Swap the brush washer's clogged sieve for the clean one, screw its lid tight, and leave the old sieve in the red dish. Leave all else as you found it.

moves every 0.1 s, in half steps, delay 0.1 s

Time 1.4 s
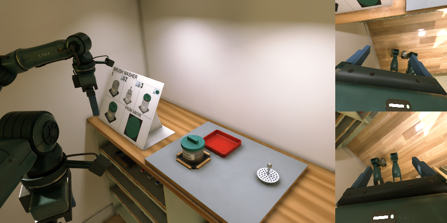C528 R446599314500600500535500406110e434556241 L428589426500600500535500406110e355552430

hold
B502499502
B509496509
B518492518
B527488526
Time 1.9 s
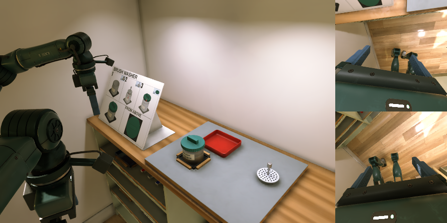C528 R448598316500600500536500407110e436556242 L428589427501600500537500407110e355552430

B535485534
B542482542
B548480548
B553477553
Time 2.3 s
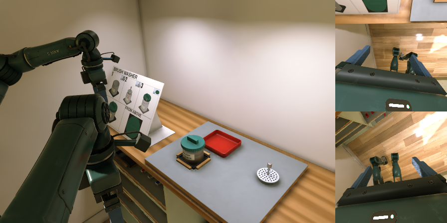C528 R465598327500600500547500412110e459556251 L433589436501600500547500412110e359552431

B557476556
B560476559
B562475561
B562475561
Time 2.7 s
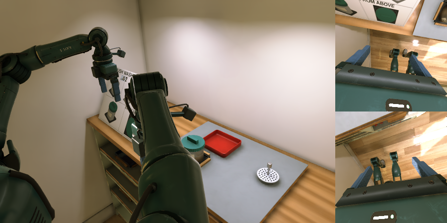C528 R489599349500600500562500421110e495556273 L438589450500600501562500422110e366552432

B562475561
B559476558
B556477556
B551479551
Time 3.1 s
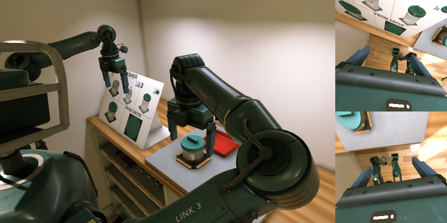C528 R509599376500600499575500434110e530556302 L441589466500600501575500434110e373552435

B544481544
B538484538
B531487531
B523490523
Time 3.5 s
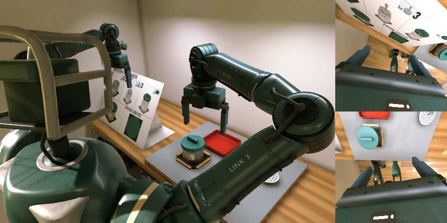C528 R520599397500600499583500444110e551556328 L440589478500600501583500445110e378552438

B514493514
hold
hold
hold
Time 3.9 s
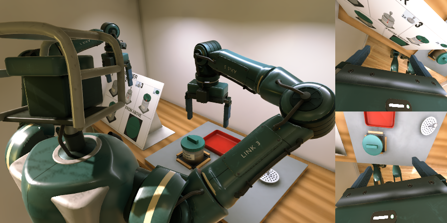C528 R523599403500600499585500447110e558556338 L440589481500600500585500448110e380552439

hold
hold
hold
hold
R513502493 L512504489500504500500
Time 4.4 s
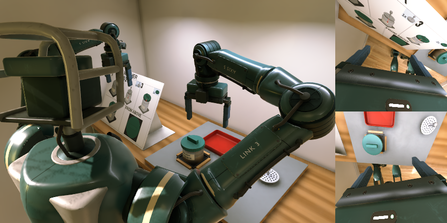C528 R523599403500600500585500447110e558556338 L440589480500600501585500448110e380552439

R527504484 L528508478500508500500
R548508469 L551514460500514500500
R567510459 L568518446500520500500
R580512452e527532435 L578520436500524500500e541488499
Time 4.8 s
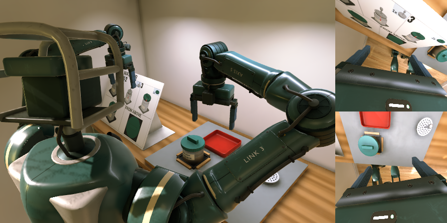C528 R529599399500600500585500447110e561559333 L446591476500600501582500442110e382551440

R583514449e522534432 L582522433500524500500e548486496
R581512450e519536437 L582524433500524500500e553488499
R572510456e515534446 L580524433498524500500e557492498
R554508468e508524461 L580522433498524498500e561494497
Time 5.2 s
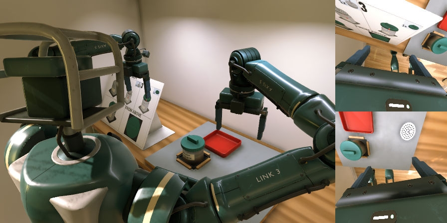C528 R547602389500600500585500447110e566567319 L464596461500600501570501428110e393549440

R536506478 L582524433500524498500e566498494
R516502490 L580522435500524498500e570500491
L580522435500524500500e573502488
L580522435500524500500e577504485
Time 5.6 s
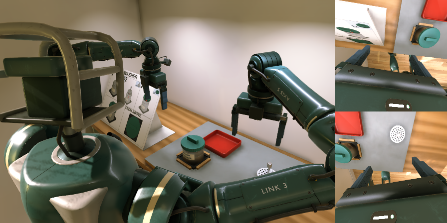C528 R555604383500600500585500447110e567571313 L482601447500600500555501417110e407548438

R500500500500498500500 L582524433500526498500e578508481
L582524435500526498500e579512477
L578528436500526500500e579518477
L566542447500530500500e566524482
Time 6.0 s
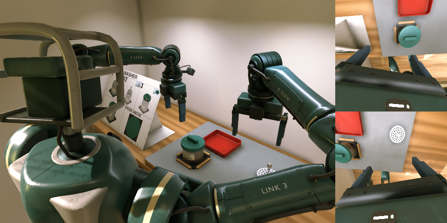C528 R555603383500600500585500448110e567571313 L500606432500600501538501408110e425550434

L547554461500532498500
R498500500 L524550480500520498500
L507536494500508498500
L500520500
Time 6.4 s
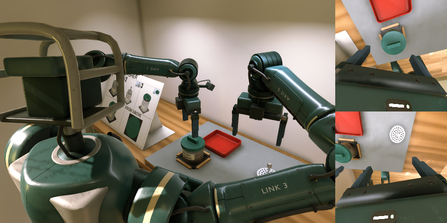C528 R555603383500600499585500448110e567571313 L511616423500600500519501402110e436555432

L500508502500500500500
L500502502
hold
hold
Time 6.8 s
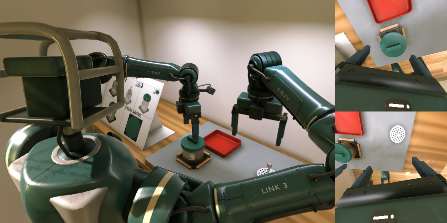C528 R555603383500600500585500448110e567571313 L511619424500600500518500402110e437556432

L502508498500504500500
L505518497500508500500
L507534494500512500500
L507546496500516500500
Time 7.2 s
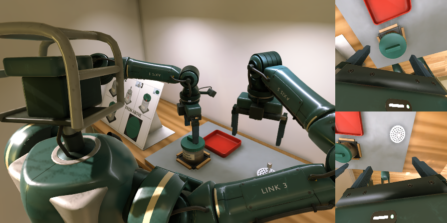C528 R555603383500600500585500448110e567571313 L512622423500600500514500401110e437557433

L503550497500514500500
L502548498500512500500e507516505
L500538500500508500500
L500526500500506500500
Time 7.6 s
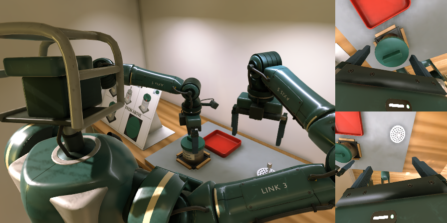C528 R555603383500600500585500448110e567571313 L512632423500600500504500400110e440562434

L500514500
hold
hold
hold
L500500500500500500460
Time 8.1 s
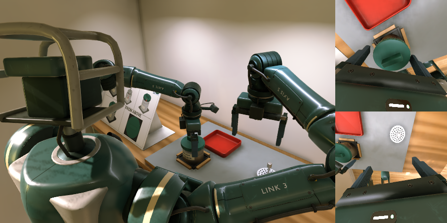C528 R555603383500600500585500448110e567571313 L512635423500600500502500400110e440564435

L500500500500500500460
L500500500500500500460
L500500500500500500460
L500500500500500500460
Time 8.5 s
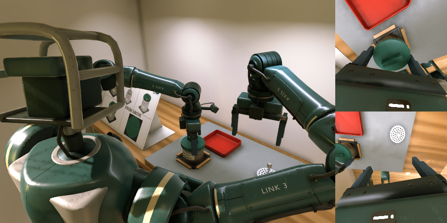C528 R555603383500600500585500448110e567571313 L512635422500600500502500400088e440564435

L500500502500500500490
L500500502500488500490
L500500502500466500490
L499500504502438500500
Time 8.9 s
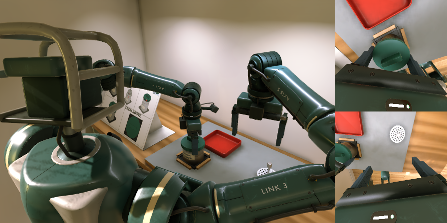C528 R555603383500600500585500448110e567571313 L512635422500600500507500400087e440563435

L501498504502408500500e502476483
L501498504502392500500
L501498504502386500500e503470475
L499498504500390500500
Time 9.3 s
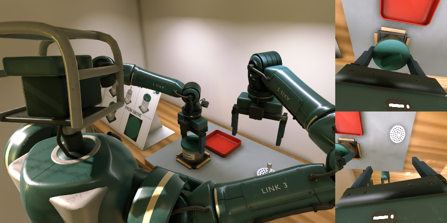C528 R555603383500600500585500448110e567570313 L512635422500600500567500426087e441560432

L499498504500394500500e504474472
L499498504502394500500
L501498504502392502500e506484480
L499498504500392502500e503494493
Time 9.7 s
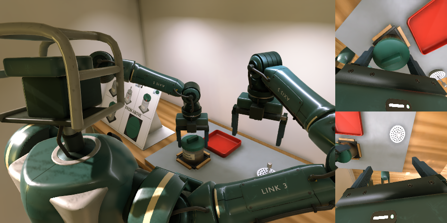C528 R555603383500600500585500448110e567571313 L512635422500600500600500497087e442554426

L499498504502394500500e501496496
L499500504502394500500e500498498
L499498504500394502500e502498498
L499498504500392502500e501496496
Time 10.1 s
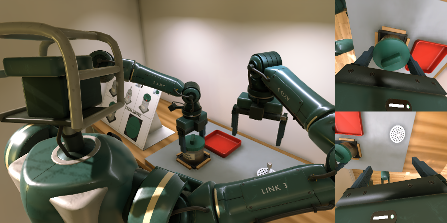C528 R555603383500600500585500448110e567571313 L512634422500600500572500570087e442553425

L499500504502394502500e501498496
L498500502502394500500e500500498
L499498504502392500500e500498498
L499498504500392502500e500500502
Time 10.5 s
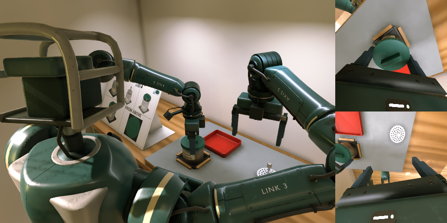C528 R555603383500600500585500448110e567571313 L512634422501600500501500600087e442553425

L499498504500392502500e502498498
L498498502502392500500e501496496
L498498502502394500500e500498498
L500498502500394500500e500502502
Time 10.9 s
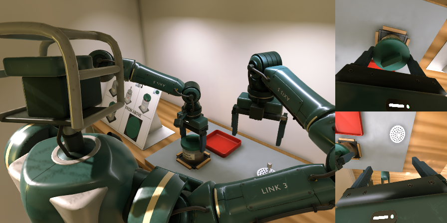C528 R555603383500600500585500448110e567571313 L512634422500600500428500570087e442553425

L500498502500392500500e502498498
L500498502500394500500e501498496
L500498502500394500500e500500500
L500498502500394500500e500500502
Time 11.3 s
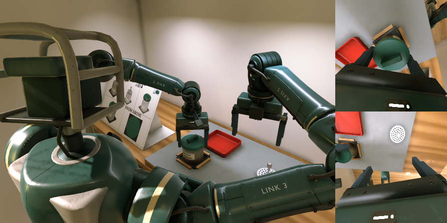C528 R555603383500600500585500448110e567571313 L512634422500600500400500497087e442553425

L500498502500394500500e502498498
L500498502500394500500
L501498504502394500500
L501498504502418500500
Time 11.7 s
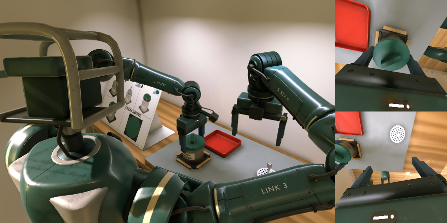C528 R555603383500600500585500448110e567571313 L512634422500600500433500426087e442552423

L501498504502462500500
hold
hold
L501498504502500500513
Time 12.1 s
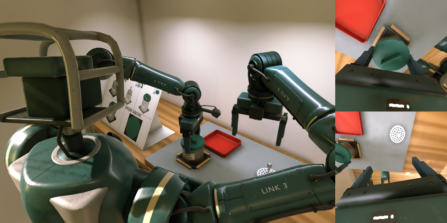C528 R555603383500600500585500448110e567571313 L512634422500600500455500411087e443550420

hold
hold
hold
L500500498500508500500
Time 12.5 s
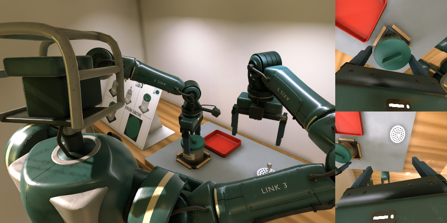C528 R555603383500600500585500448110e567571313 L512633423500600500455501410100e443550420

L500500498500544500500
L500502500500580500500
L500502500500598500500
L500500500500600500500
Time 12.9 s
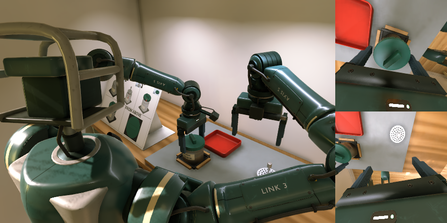C528 R555603383500600500585500448110e567571313 L512634423500600500423500436100e442552423

L500500500500600500500
L500500500500600500500
L500500500500600500500
L500500500500600500500
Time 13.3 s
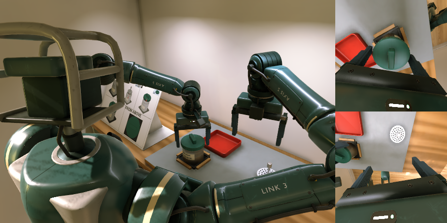C528 R555603383500600500585500448110e567571313 L512633423500600500400500508100e441557429

L500500500500600500500
L500502500500600500500
L500502500500600500500
L500500500500600500500e499516513
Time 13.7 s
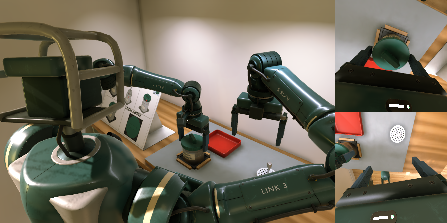C528 R555603383500600500585500448110e567571313 L512634423500600500434500575100e440562434

L500500500500602500500
L500500498500600498500
L500500500500600500500
L500500500500600500500
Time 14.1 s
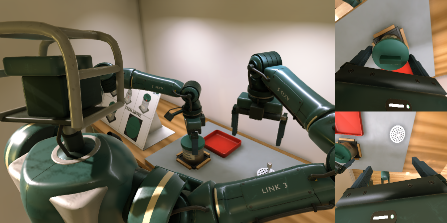C528 R555603383500600500585500448110e567570313 L512634423500600500505500600100e440567437

L500500500500600500500
L500500500500600500500e499514506
L500502500500600500500
L500500500500594500500
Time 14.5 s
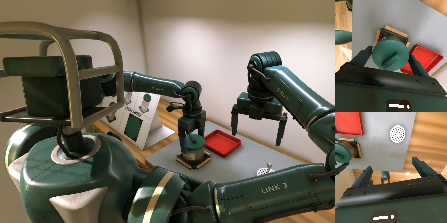C528 R555603383500600500585500448110e567570313 L512634423500600501573499568100e440571439

L500500500500558500500
hold
hold
hold
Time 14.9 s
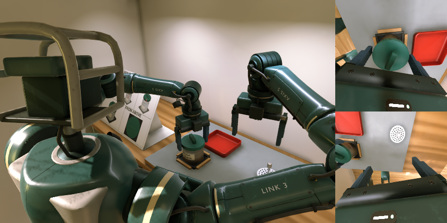C528 R555603383500600500585500448110e567570313 L512634423500600501592499539100e440573440

L500500500500500500460
L500500500500500500460
L500500500500500500460
L500500500500500500460
L500500500500500500490
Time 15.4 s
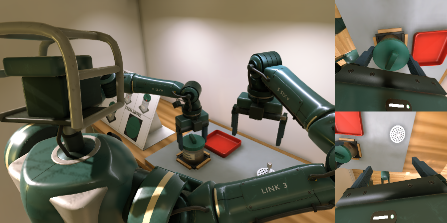C528 R555603383500600500585500448110e567570313 L512634423500600501592500539087e440573440

L500500500500500500490
L500500500500476500490
L500500500500436500500
L500500500500408500500
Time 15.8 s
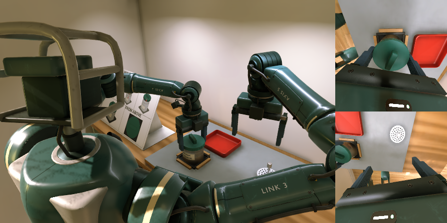C528 R555603383500600500585500448110e567570313 L512634423500600501586500552087e440573440

L500500498500400500500e500476490
L500500498500400500500
L500500498500400500500
L500500498500398500500
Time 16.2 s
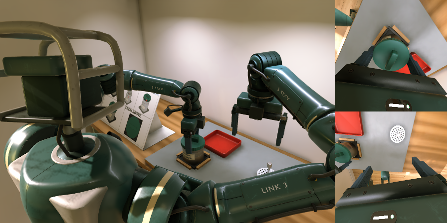C528 R555603383500600500585500448110e567570313 L512634422500600501528499596087e440569438

L500500498500398500500
L500500498500398500500e500474484
L500500498500398500500
L500500498500398500500
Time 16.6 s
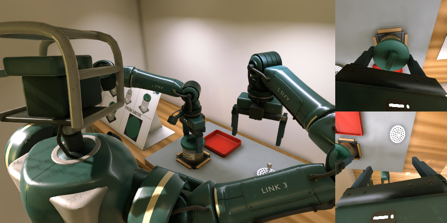C528 R555604383500600499585500448110e567570313 L512633422500600501453500588087e440564436

L500500498500400500500
L500500498500400500500
L500500500500398500500
L500500500500398500500
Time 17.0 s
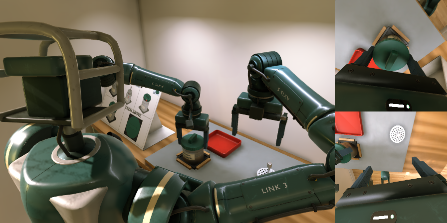C528 R555603383500600500585500448110e567570313 L512633422500600501405500530087e440559432

L500500500500400500500e506474472
L500500500500400500500
L500500500500398500500
L500500500500400500500
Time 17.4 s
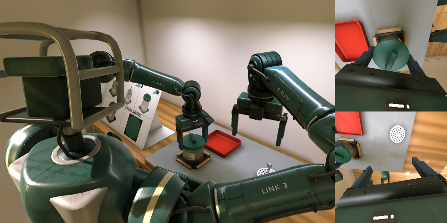C528 R555603383500600500585500448110e567571313 L512633422500600501410500456087e442554426

L500500500500398500500
L500496500500422500500
L500490500500462500500
L500488500
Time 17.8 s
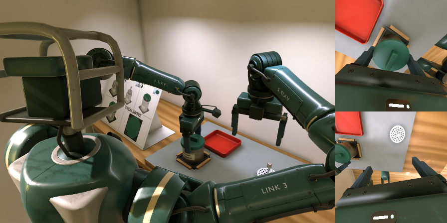C528 R555603383500600500585500448110e567571313 L513633422500600501454501411087e443550421

hold
hold
L500498502
hold
hold
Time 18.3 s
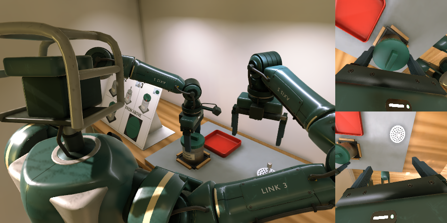C528 R555603383500600500585500448110e567571313 L512631422500600501455501411087e443549420

hold
R500500500500500500460 L500482500
R498500502500500500460 L498462500
R488502511500500500460 L489440505
R475506524500500500460 L474430512
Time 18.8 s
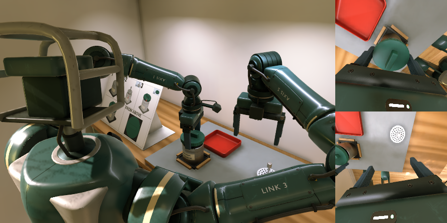C528 R555603384500600500585500448096e567570313 L512627422500600501455501411087e441548420

R452510543500500500460 L447438528
R433512560500500500460 L421452540
R423514570500500500464e482468576 L408462547
R422514572e476466579 L406466549
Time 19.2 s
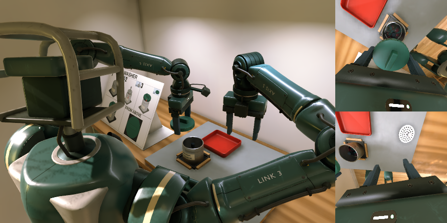C528 R545605392500600499585499448060e566567322 L501614427501600501455501411087e429541422

R424516572e471472584 L404468550
R424516572e467480585 L406470547e406492520
R422516572e462484586 L408470547e406508529
R423520570e459490583 L413472544e410522536
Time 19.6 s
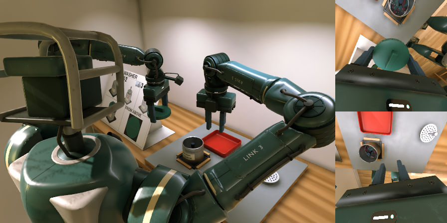C528 R528609408500600499585499448033e560561341 L481607438501600501455501411087e408537426

R436538561e465502573 L434478533e434520525
R451554548 L460486521
R475552526 L482494510
R493540508 L495498503
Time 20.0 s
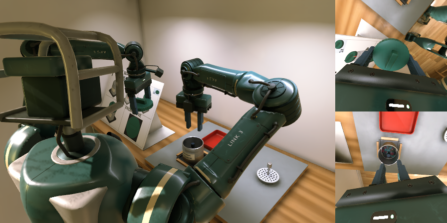C528 R513617422500600499585499448033e552561357 L466602445501600501455501411087e392540431

R500522500
hold
R500502500
hold
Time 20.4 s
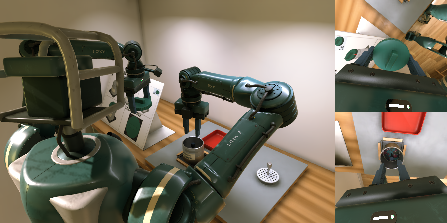C528 R513622423500600500585500448033e552563359 L465602446500600501455501411087e392540431

hold
hold
R502510500
R502524500
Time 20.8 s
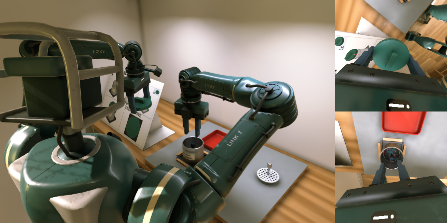C528 R512623423500600500585500448033e552563359 L465602446500600501455501411087e392540431

R504540501
R504552501
R502558500500502500500e504518509
R500556500e504516507
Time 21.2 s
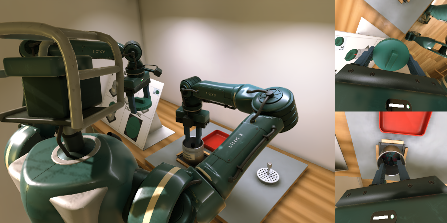C528 R513632423500600500585500448033e554567360 L465602446500600501455501411087e392540431

R500544500
R500530500
R500514500
hold
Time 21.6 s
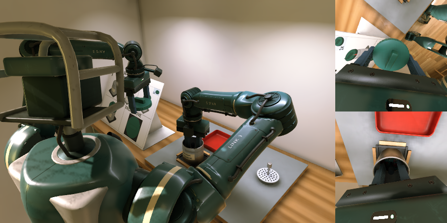C528 R513641423500600500585500447033e554570362 L465602446500600501455501411087e392540431

hold
R500500500500500500467
hold
hold
hold
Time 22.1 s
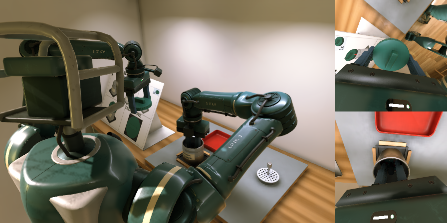C528 R513641423500600500585500447019e554570362 L465602446500600501455501411087e392540431

hold
hold
R500492500
R500478500
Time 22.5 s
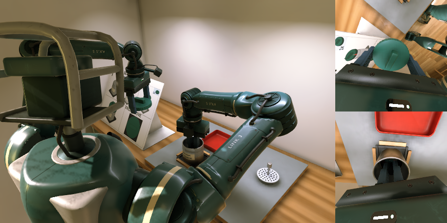C528 R513641423500600500585500447013e554570362 L465602446500600501455501411087e392540431

R500458500
R500438500
R500426500
R500424500e487466488
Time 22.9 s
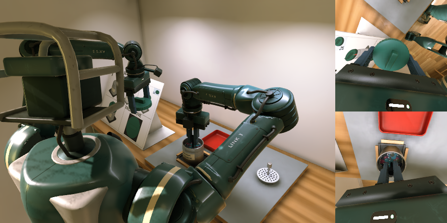C528 R513630423500600500585500447013e554567360 L465602446500600501455501411087e392540431

R507430505e488468490
R521434510
R544454523
R570482538
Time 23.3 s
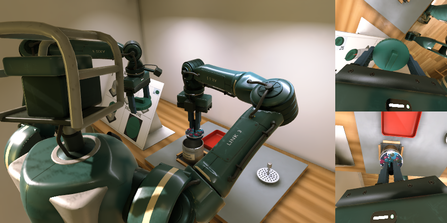C528 R516615424500600500585500447013e552561358 L465602446500600501455501411087e392540431

R584506545
R586520545
R572536538
R551558526e505528513
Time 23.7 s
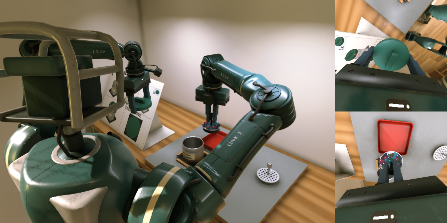C528 R534617434500600499585500447013e553565361 L465602446500600501455501411087e392540431

R528562514e506524507
R511548506e507518503
R502528502
R500512500
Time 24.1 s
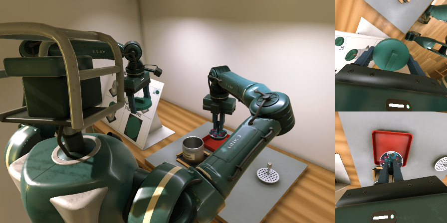C528 R539628436500600499585499447013e554571363 L465602446500600501455501411087e392540431

R500504500
hold
hold
R508510508
R516524515
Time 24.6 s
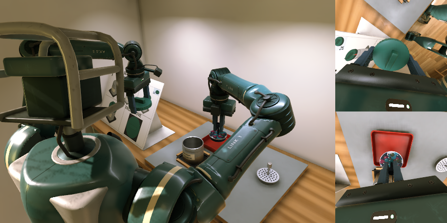C528 R539629436500600500585499447013e554571363 L465602446500600501455501411087e392540431

R518542515
R512552510
R505542505
R500526502
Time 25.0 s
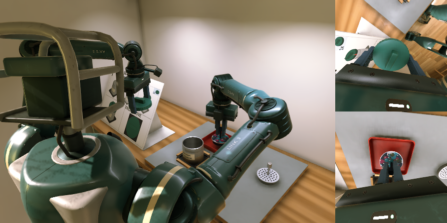C528 R543638439500600499585500447013e554576365 L465602446500600501455501411087e392540431

R500512500
hold
hold
R500502498500500500521
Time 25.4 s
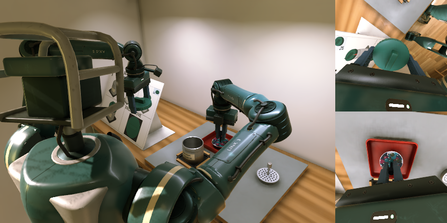C528 R543641439500600500585499447013e555578366 L465602446500600501455501411087e392540431

hold
R500500500
hold
hold
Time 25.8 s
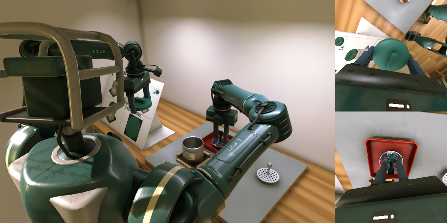C528 R543641439500600500585499447032e555578366 L465602446500600501455501411087e392540431

hold
R500492500
R500480500
R500458498
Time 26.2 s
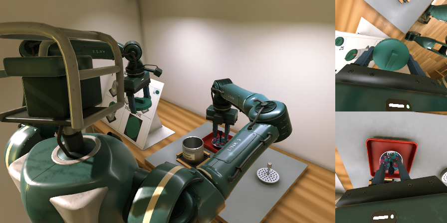C528 R543640439500600500585499447034e555578366 L465602446500600501455501411087e392540431

R501434496
R512432479
R530454450e522472450
R543476427
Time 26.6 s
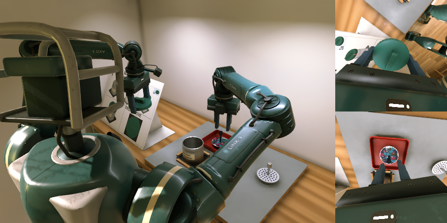C528 R545628436501600500585499447034e555573363 L465602446500600501455501411087e392540431

R547490416
R549498414
R551500415
R551500413
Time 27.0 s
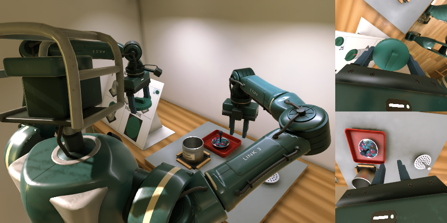C528 R555625418500600500585500447034e563571345 L465602446500600501455501411087e392540431

R551500413e522510413
R548502418e515510417
R546506420
R537514437
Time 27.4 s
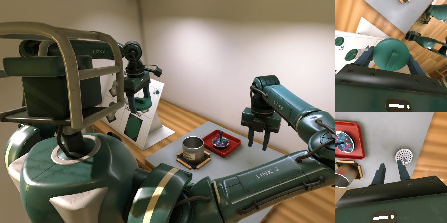C528 R566626399500600500585500447034e569574326 L465602446500600501455501411087e392540431

R521520465
R507518486
R503510495
hold
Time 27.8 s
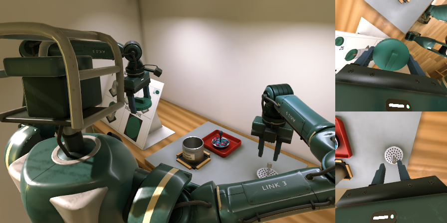C528 R570629392500600500585500447034e570578317 L465602446500600501455501411087e392540431

hold
hold
R507510494
R512524489
R510542492
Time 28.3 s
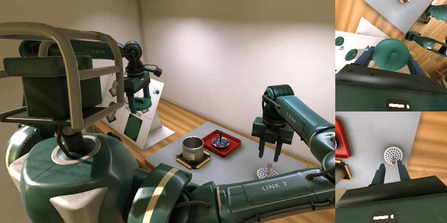C528 R571630391500600499585499447034e570578316 L465602446500600501455501411087e392540431

R505552497
R504548499
R502536500
R500520498
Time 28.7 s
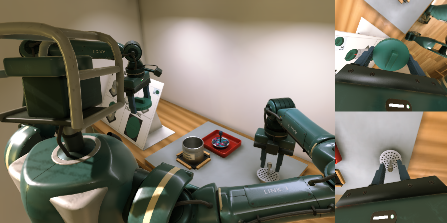C528 R573640390500600499585500447034e571582315 L465602446500600501455501411087e392540431

hold
hold
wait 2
R500498500500500500466
hold
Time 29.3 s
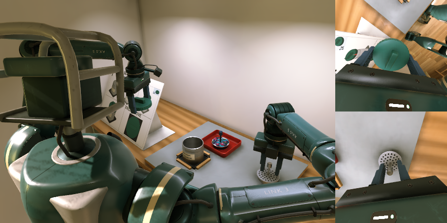C528 R573643390500600499585499447034e571583315 L465602446500600501455501411087e392540431

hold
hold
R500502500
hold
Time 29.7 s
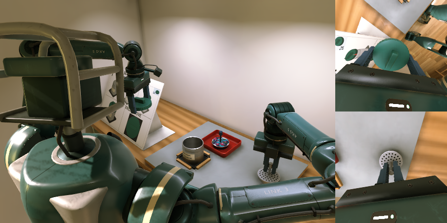C528 R573642390500600499585499447013e571583315 L465602446500600501455501411087e392540431

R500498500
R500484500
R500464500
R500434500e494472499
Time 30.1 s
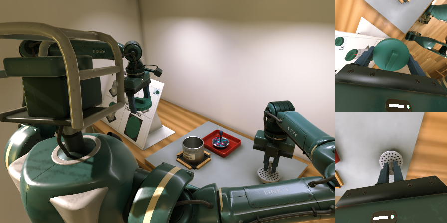C528 R573640390500600499585500447013e571583315 L465602446500600501455501411087e392540431

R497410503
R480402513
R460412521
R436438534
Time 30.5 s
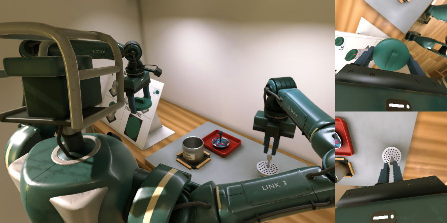C528 R570621392500600500585500447007e570576316 L465602446500600501455501411087e392540431

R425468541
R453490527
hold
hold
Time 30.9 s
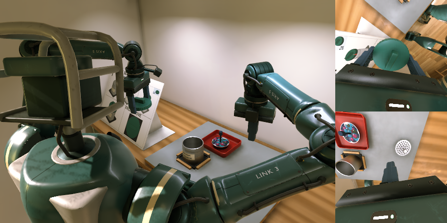C528 R558614398501600499585499447000e568571324 L465602446500600501455501411087e392540431

hold
hold
R507506496500500500534
R516514490
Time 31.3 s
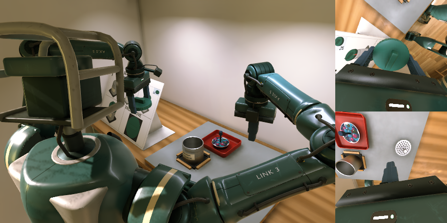C528 R558615398500600500585499447000e568571324 L465602446500600501455501411087e392540431

R531528483
R544540476
R547548473
R542548477
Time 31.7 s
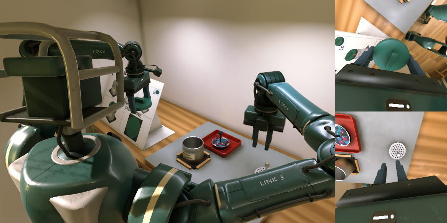C528 R566622394500600499585500447030e569575320 L465602446500600501455501411087e392540431

R524538487
R509526494
R502512498
R502504500
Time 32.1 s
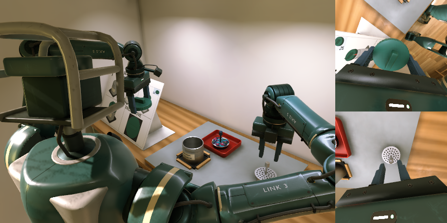C528 R570629391500600499585499447034e570579316 L465602446500600501455501411087e392540431

hold
R500500500
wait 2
R500512502
R500526502
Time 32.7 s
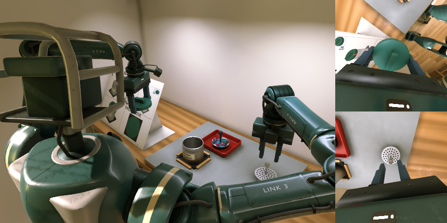C528 R571629391500600499585499447034e571580316 L465602446500600501455501411087e392540431

R500542500
R500550500e502508500
R500544500
R500532500
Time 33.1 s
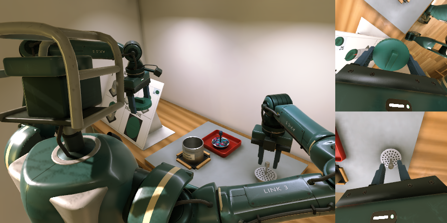C528 R571638391500600499585499447034e571582316 L465602446500600501455501411087e392540431

R500518500
hold
hold
R500498500500500500466
hold
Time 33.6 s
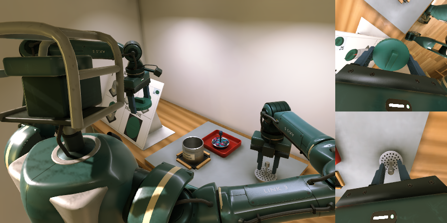C528 R571642391500600499585499447034e571583316 L465602446500600501455501411087e392540431

hold
hold
hold
hold
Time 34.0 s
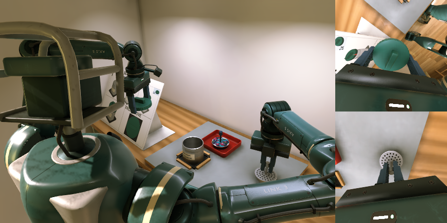C528 R571642391500600499585499447013e571583316 L465602446500600501455501411087e392540431

R500498500
R500484500
R500466500
R498436500
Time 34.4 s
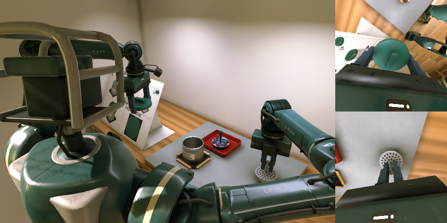C528 R571640391500600499585499447013e571582316 L465602446500600501455501411087e392540431

R495414503
R482406510
R463414520e488456527
R438438534
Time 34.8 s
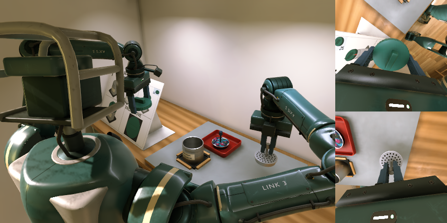C528 R568621393500600500585500447013e570577317 L465602446500600501455501411087e392540431

R420466544
R410486548
R408496549e482472559
R407498551e477472564
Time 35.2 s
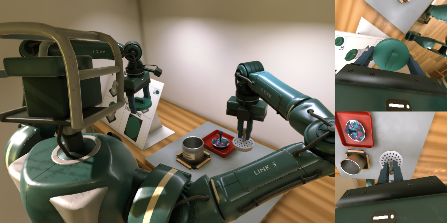C528 R550614402501600499585499447013e567569328 L465602446500600501455501411087e392540431

R409500551e474476567
R409500551e468478570
R411500550e464480569
R411498550e460482570
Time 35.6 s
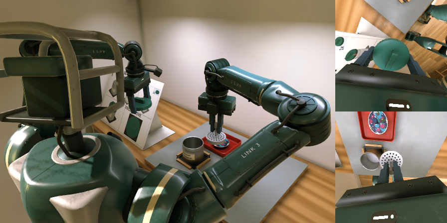C528 R530614414501600499585499447013e561564343 L465602446500600501455501411087e392540431

R416500545e457484565
R441506531
R467512517
R488510509
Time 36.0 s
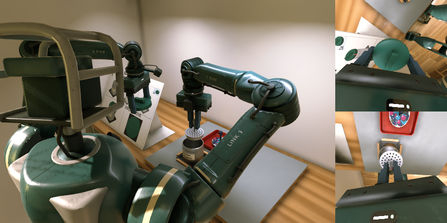C528 R514615422501600499585499447013e552560357 L465602446500600501455501411087e392540431

hold
hold
hold
R500510500
R500522498
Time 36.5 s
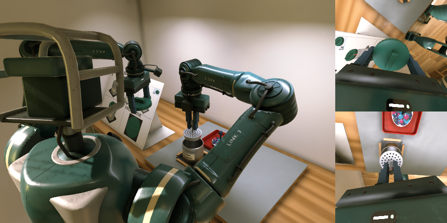C528 R513616423500600500585500447013e552561358 L465602446500600501455501411087e392540431

R502532498
R502538500
R500540500
R500540500
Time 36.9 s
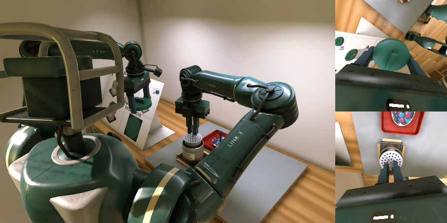C528 R513623423500600500585500447013e553564359 L465602446500600501455501411087e392540431

R500544500
R500548500e504514507
R500552500e504514507
R500550500
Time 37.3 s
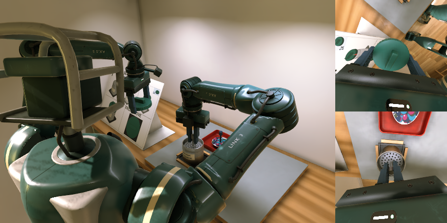C528 R513633422500600500585499447013e554567360 L465602446500600501455501411087e392540431

R500536500
R500522500
R500510500
hold
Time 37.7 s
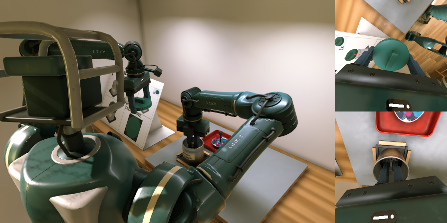C528 R513641423500600500585500447013e555571362 L465602446500600501455501411087e392540431

hold
R500502500500500500519
hold
hold
hold
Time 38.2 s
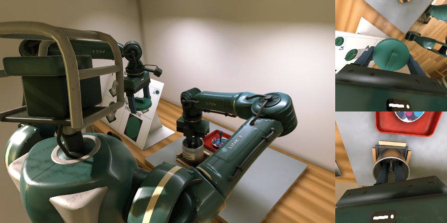C528 R513641423501600500585499447022e555571362 L465602446500600501455501411087e392540431

hold
hold
R500490500
R500474500
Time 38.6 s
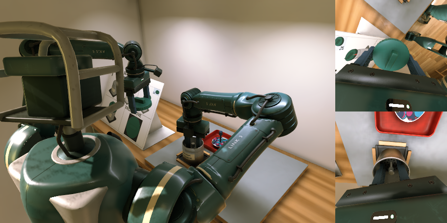C528 R513641422501600500585499447032e555571362 L465602446500600501455501411087e392540431

R500450500
R502424500
R516418488 L507502496
R540430469e514472452 L518506490
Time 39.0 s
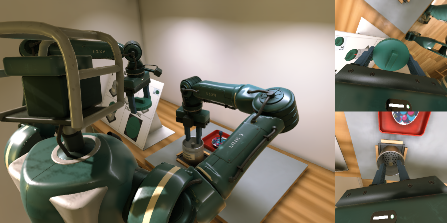C528 R514628422501600500585500447032e554567360 L465602446500600501455501411087e392540431

R564452453e526484433 L540510479
R577470442e536502422 L563516468
R585484438e539514418 L577522461
R588488436e535518417 L585524457
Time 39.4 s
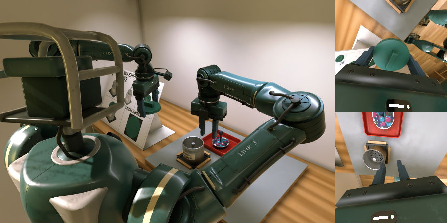C528 R528619411500600500585500447032e560564346 L476605440500600501455501411087e400540431

R586486436e528520420 L587526456
R586486436e522522422 L589526456
R585486438e516524425 L589524456
R583486439e511524430 L587524456
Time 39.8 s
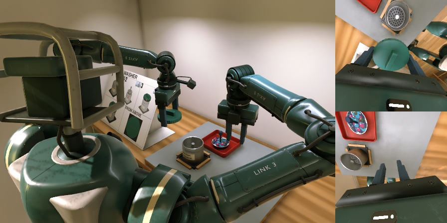C528 R548616397500600500585500447032e567569327 L495610431500600501455500411087e419541428

R570490448 L579534460
R550492465 L567550467
R529496481 L544552478
R511498494 L519542492
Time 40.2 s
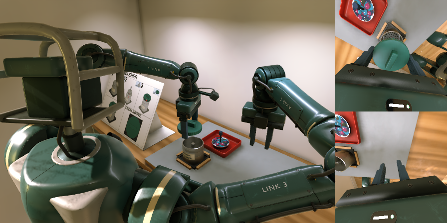C528 R561613387500600500585500447032e569574315 L511619422499600501455500411087e437547423

L502526500
R498500500 L498512500
hold
hold
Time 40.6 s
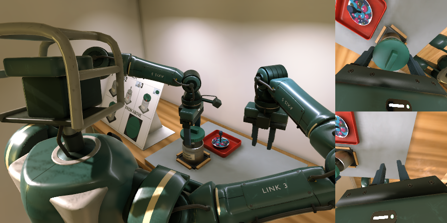C528 R562613387500600499585499447032e569574314 L513624422500600501455501411087e440550423

hold
L500514500
L500528500
L500534500
L498532500
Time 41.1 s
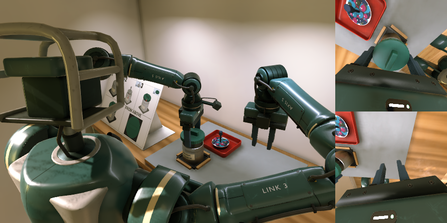C528 R562613387500600499585499447032e569574314 L513627422500600501455501411087e441551424

L498528500
L500518500
hold
L500508500
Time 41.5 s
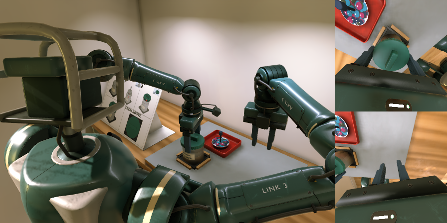C528 R562613387500600500585499447032e569574314 L512632422500600500455501411087e442553425

hold
hold
L502506498
L503506497
hold
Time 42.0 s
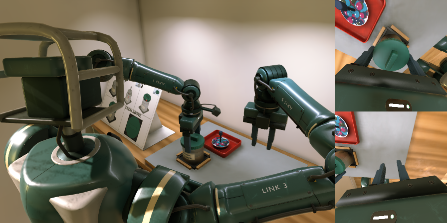C528 R562613387500600499585499447032e569574314 L512632422501600500455501411087e442553425

hold
hold
L500502500
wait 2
L500502500500522500500
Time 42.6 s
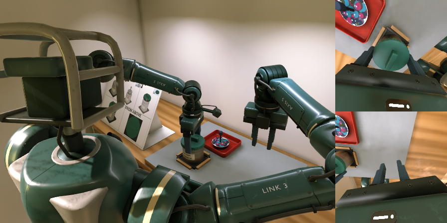C528 R562613387500600500585499447032e569574314 L513633422500600501455501411087e442553424

L500502500500548500500
L500502500500574500500
L500502500500594500500
L498502500500604500500
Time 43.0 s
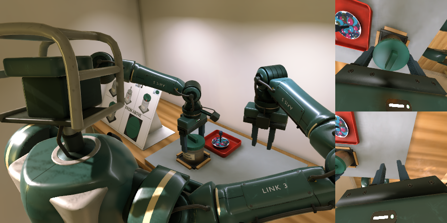C528 R562613387500600500585499447032e569574314 L513633422500600501422501437087e442555427

L498502500500606500500
L498502500500604500500
L498502500500604500500
L498502500500604500500
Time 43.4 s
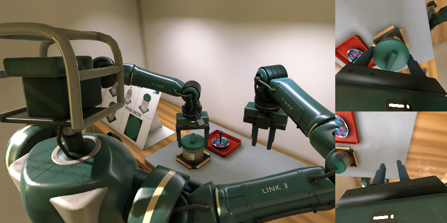C528 R562613387500600500585499447032e569574314 L512633422500600501401500511087e440560432

L498502500500604500500e499518515
L498502500500606500500
R500500500 L500502500500606500500
L500502500500604500500
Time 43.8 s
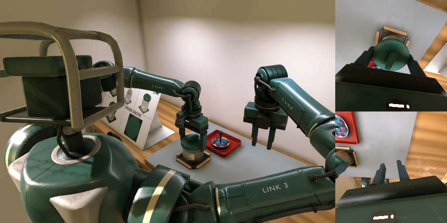C528 R562613387500600500585499447032e569574314 L512633422500600501438500579087e440565436

L500502502500604500500
L500502502500604500500
L500502500500606500500
L500502500500604500500
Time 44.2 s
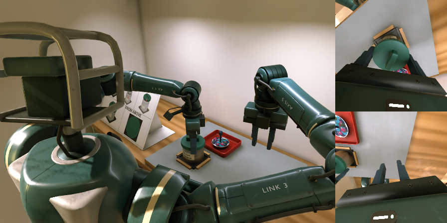C528 R562613387500600500585499447032e569574314 L512634422500600501512499599087e440570439

L500502500500604500500e501516506
L500502500500604500500
L502502500500604500500
L502502500500606500500
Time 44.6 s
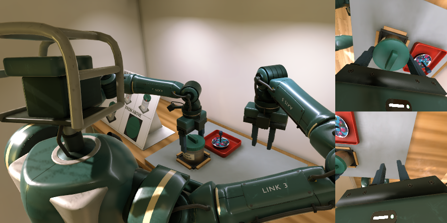C528 R562613387500600499585499447032e569574314 L512634423500600501580499561087e440574441

L502502500500604500500
L502502498500604500500e502508502
L502502498500604500500
L502502498500604500500
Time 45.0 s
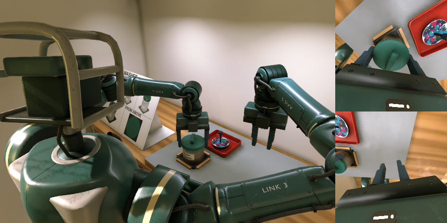C528 R562613387500600500585499447032e569574314 L513634423500600501599500486087e440578442

L502502498500604500500
L500502498500604500500
L500502498500604500500
L500502498500604500500
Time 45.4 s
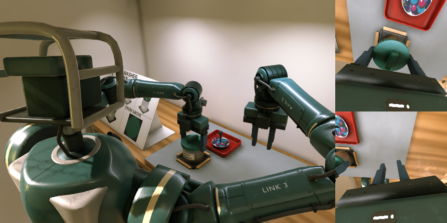C528 R562613387500600499585499447032e569574314 L513634423500600501560501420087e440581442

L500502498500598500500
L500502498500560500500
L500502498500522500500
hold
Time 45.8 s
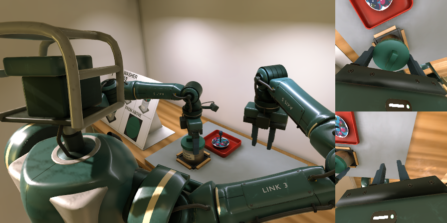C528 R562613387500600499585499447032e569574314 L513634422500600501508501400087e441583443

hold
L500502498500500500513
hold
hold
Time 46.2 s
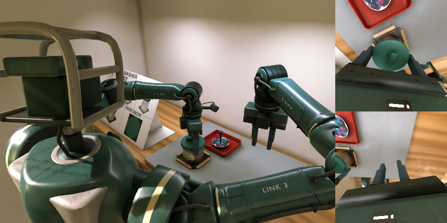C528 R562613387500600499585499447032e569574314 L513634422500600501507501400097e441583443

hold
L500500500500492500500
L500498500500456500500
L500498500500418500500e497482497
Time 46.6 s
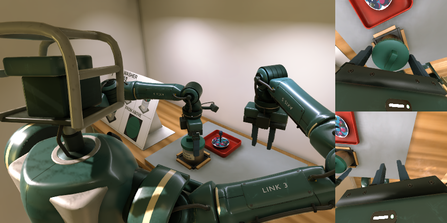C528 R562613387500600499585499447032e569574314 L513634422500600501513501401100e441583443

L500500500500400500500
L500500502500398500500
L500500502500396500500
L500500500500396500500
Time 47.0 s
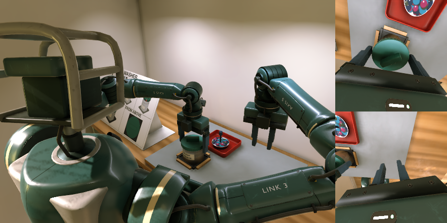C528 R562613387500600499585499447032e569574314 L513634422500600501577501436100e441580442

L500500498500396500500
L500500500500398500500
L498500500500398500500
L500500500500398500500
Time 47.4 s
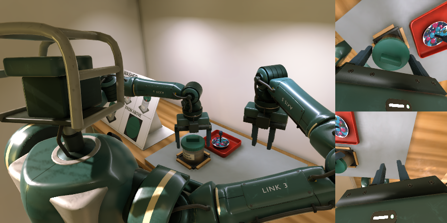C528 R562613387500600499585499447032e569574314 L513634422500600501599500510100e440578441

L500500500502398500500e498476492
L500500500500398500500
L500498500500398500500
L500500500500398500500
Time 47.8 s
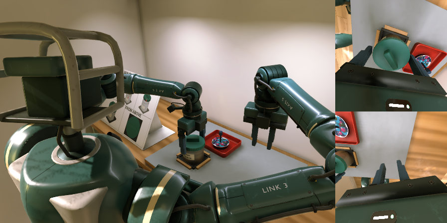C528 R562613387500600500585499447032e569574314 L513634422500600500563500578100e440574440

L500500500500398500500
L500500500500396500500
L500500500502396500500
L500500500502398500500
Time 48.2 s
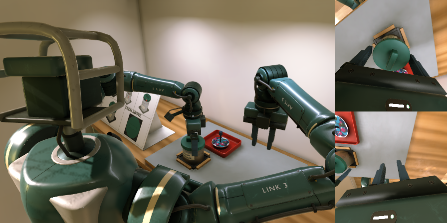C528 R562613387500600499585499447032e569574314 L513634422500600501490499599100e440571439

L498500500500398500500
L500498502500404500500e499478488
L500500500500440500500
hold
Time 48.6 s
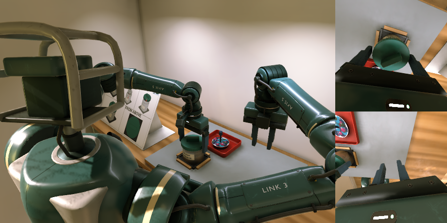C528 R562613387500600499585499447032e569574314 L513634422500600501427499568100e440566436

hold
hold
L500500500500500500460
L500500500500500500460
L500500500500500500460
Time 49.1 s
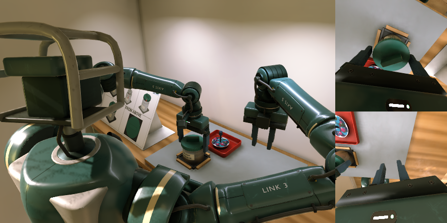C528 R562613387500600499585499447032e569574314 L513634422500600501424500565098e440566436

L500500500500500500460
L500500500500500500490
L500500500500500500490
L500500500500524500490
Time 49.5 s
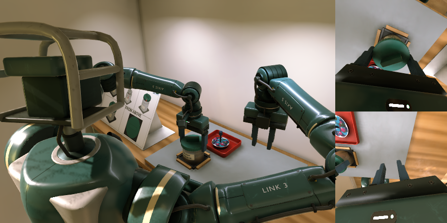C528 R562613387500600499585499447032e569574314 L512634422500600501424500565087e440566436

L500500500500564500500
L500500500500592500500
L500500500500600500500
L500500500500602500500
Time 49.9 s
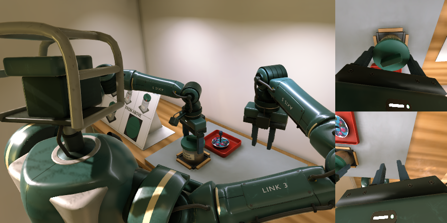C528 R562613387500600499585499447032e569574314 L512634422500600501466499594087e440568438

L500500500500600500500e499514506
L500500500500600500500
L500500500500602500500
L500500498500602500500
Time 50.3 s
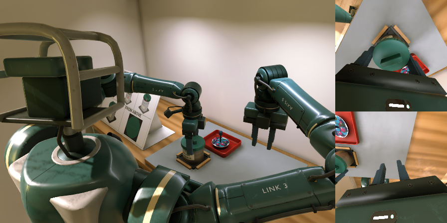C528 R562613387500600499585499447032e569574314 L512634422500600501541499591087e440572440

L500500498500600500500
L500500498500600500500
L500500498500602500500
L500500498500602500500e504506501
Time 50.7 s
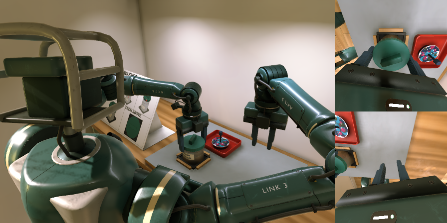C528 R562613387500600499585499447032e569574314 L512634422501600501593499538087e440576441

L500500500498602500500
L500500498500600500500
L500500498500600500500
L500500498500600500500
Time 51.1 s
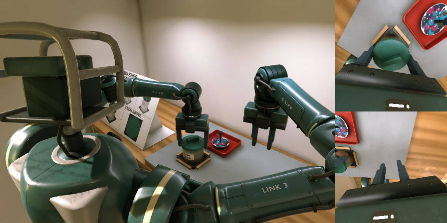C528 R562613387500600499585499447032e569574314 L512635422501600501593500462087e440579442

L500500498500602502500
L500500498500594502500
L500500500498580500500
L500500500498564500500
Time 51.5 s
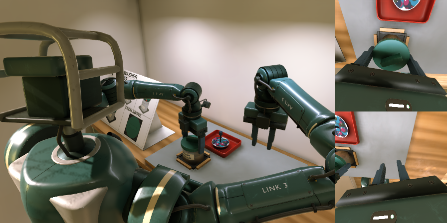C528 R562613387500600499585499447032e569574314 L512635422500600501546501411087e440582443

L500500500500550500500
L500500498500534500500
hold
hold
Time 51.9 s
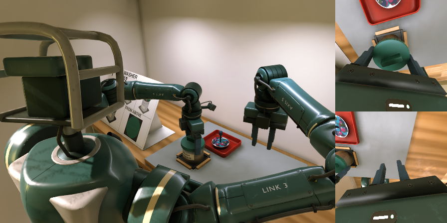C528 R562613387500600499585499447032e569574314 L512635422500600501524501403087e440583443

L500500500500516500500
hold
L500500500500516500523
hold
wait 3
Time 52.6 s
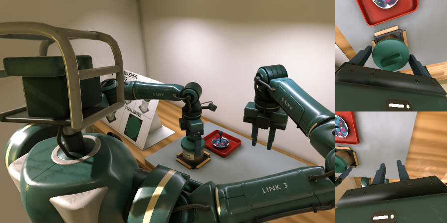C528 R562613387500600499585499447032e569574314 L513635422500600501519501402107e441583443

hold
L500492500
L500480500
L500460498
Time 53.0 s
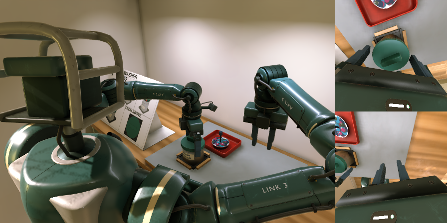C528 R562613387500600499585499447032e569574314 L513634422500600501517501401110e440583443

L500436500
L491422498
L474420493e481454496
L459424491e468456503
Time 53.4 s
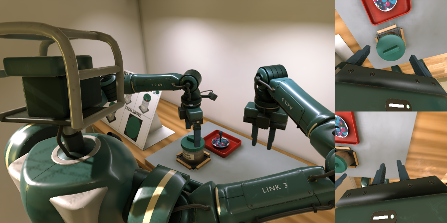C528 R562613387500600499585499447032e569574314 L512621422500600501517501401110e440577442

L446434487e461462509
L448450489
L463468492
L480482494
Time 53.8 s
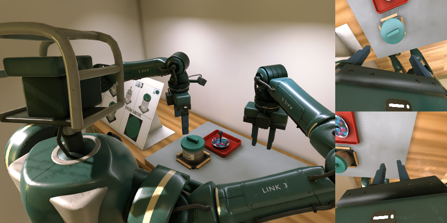C528 R562613387500600500585499447032e569574314 L501607419501600501517501401110e432568443

L491494498
hold
hold
L502500500
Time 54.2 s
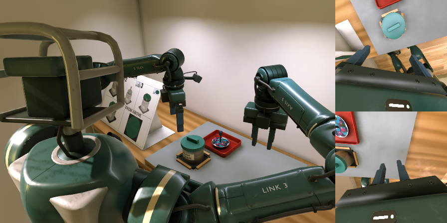C528 R562613387500600499585499447032e569574314 L498605419500600501517501401110e430567444

hold
hold
hold
hold
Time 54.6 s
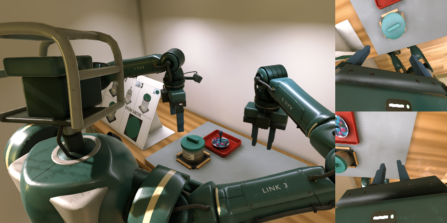C528 R562613387500600499585499447032e569574314 L499605419500600501517501401110e430567443

hold
hold
hold
hold
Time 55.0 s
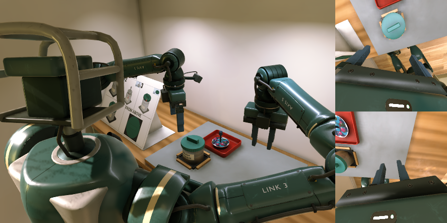C528 R562613387500600499585499447032e569574314 L499605419500600501517501401110e430567443

done
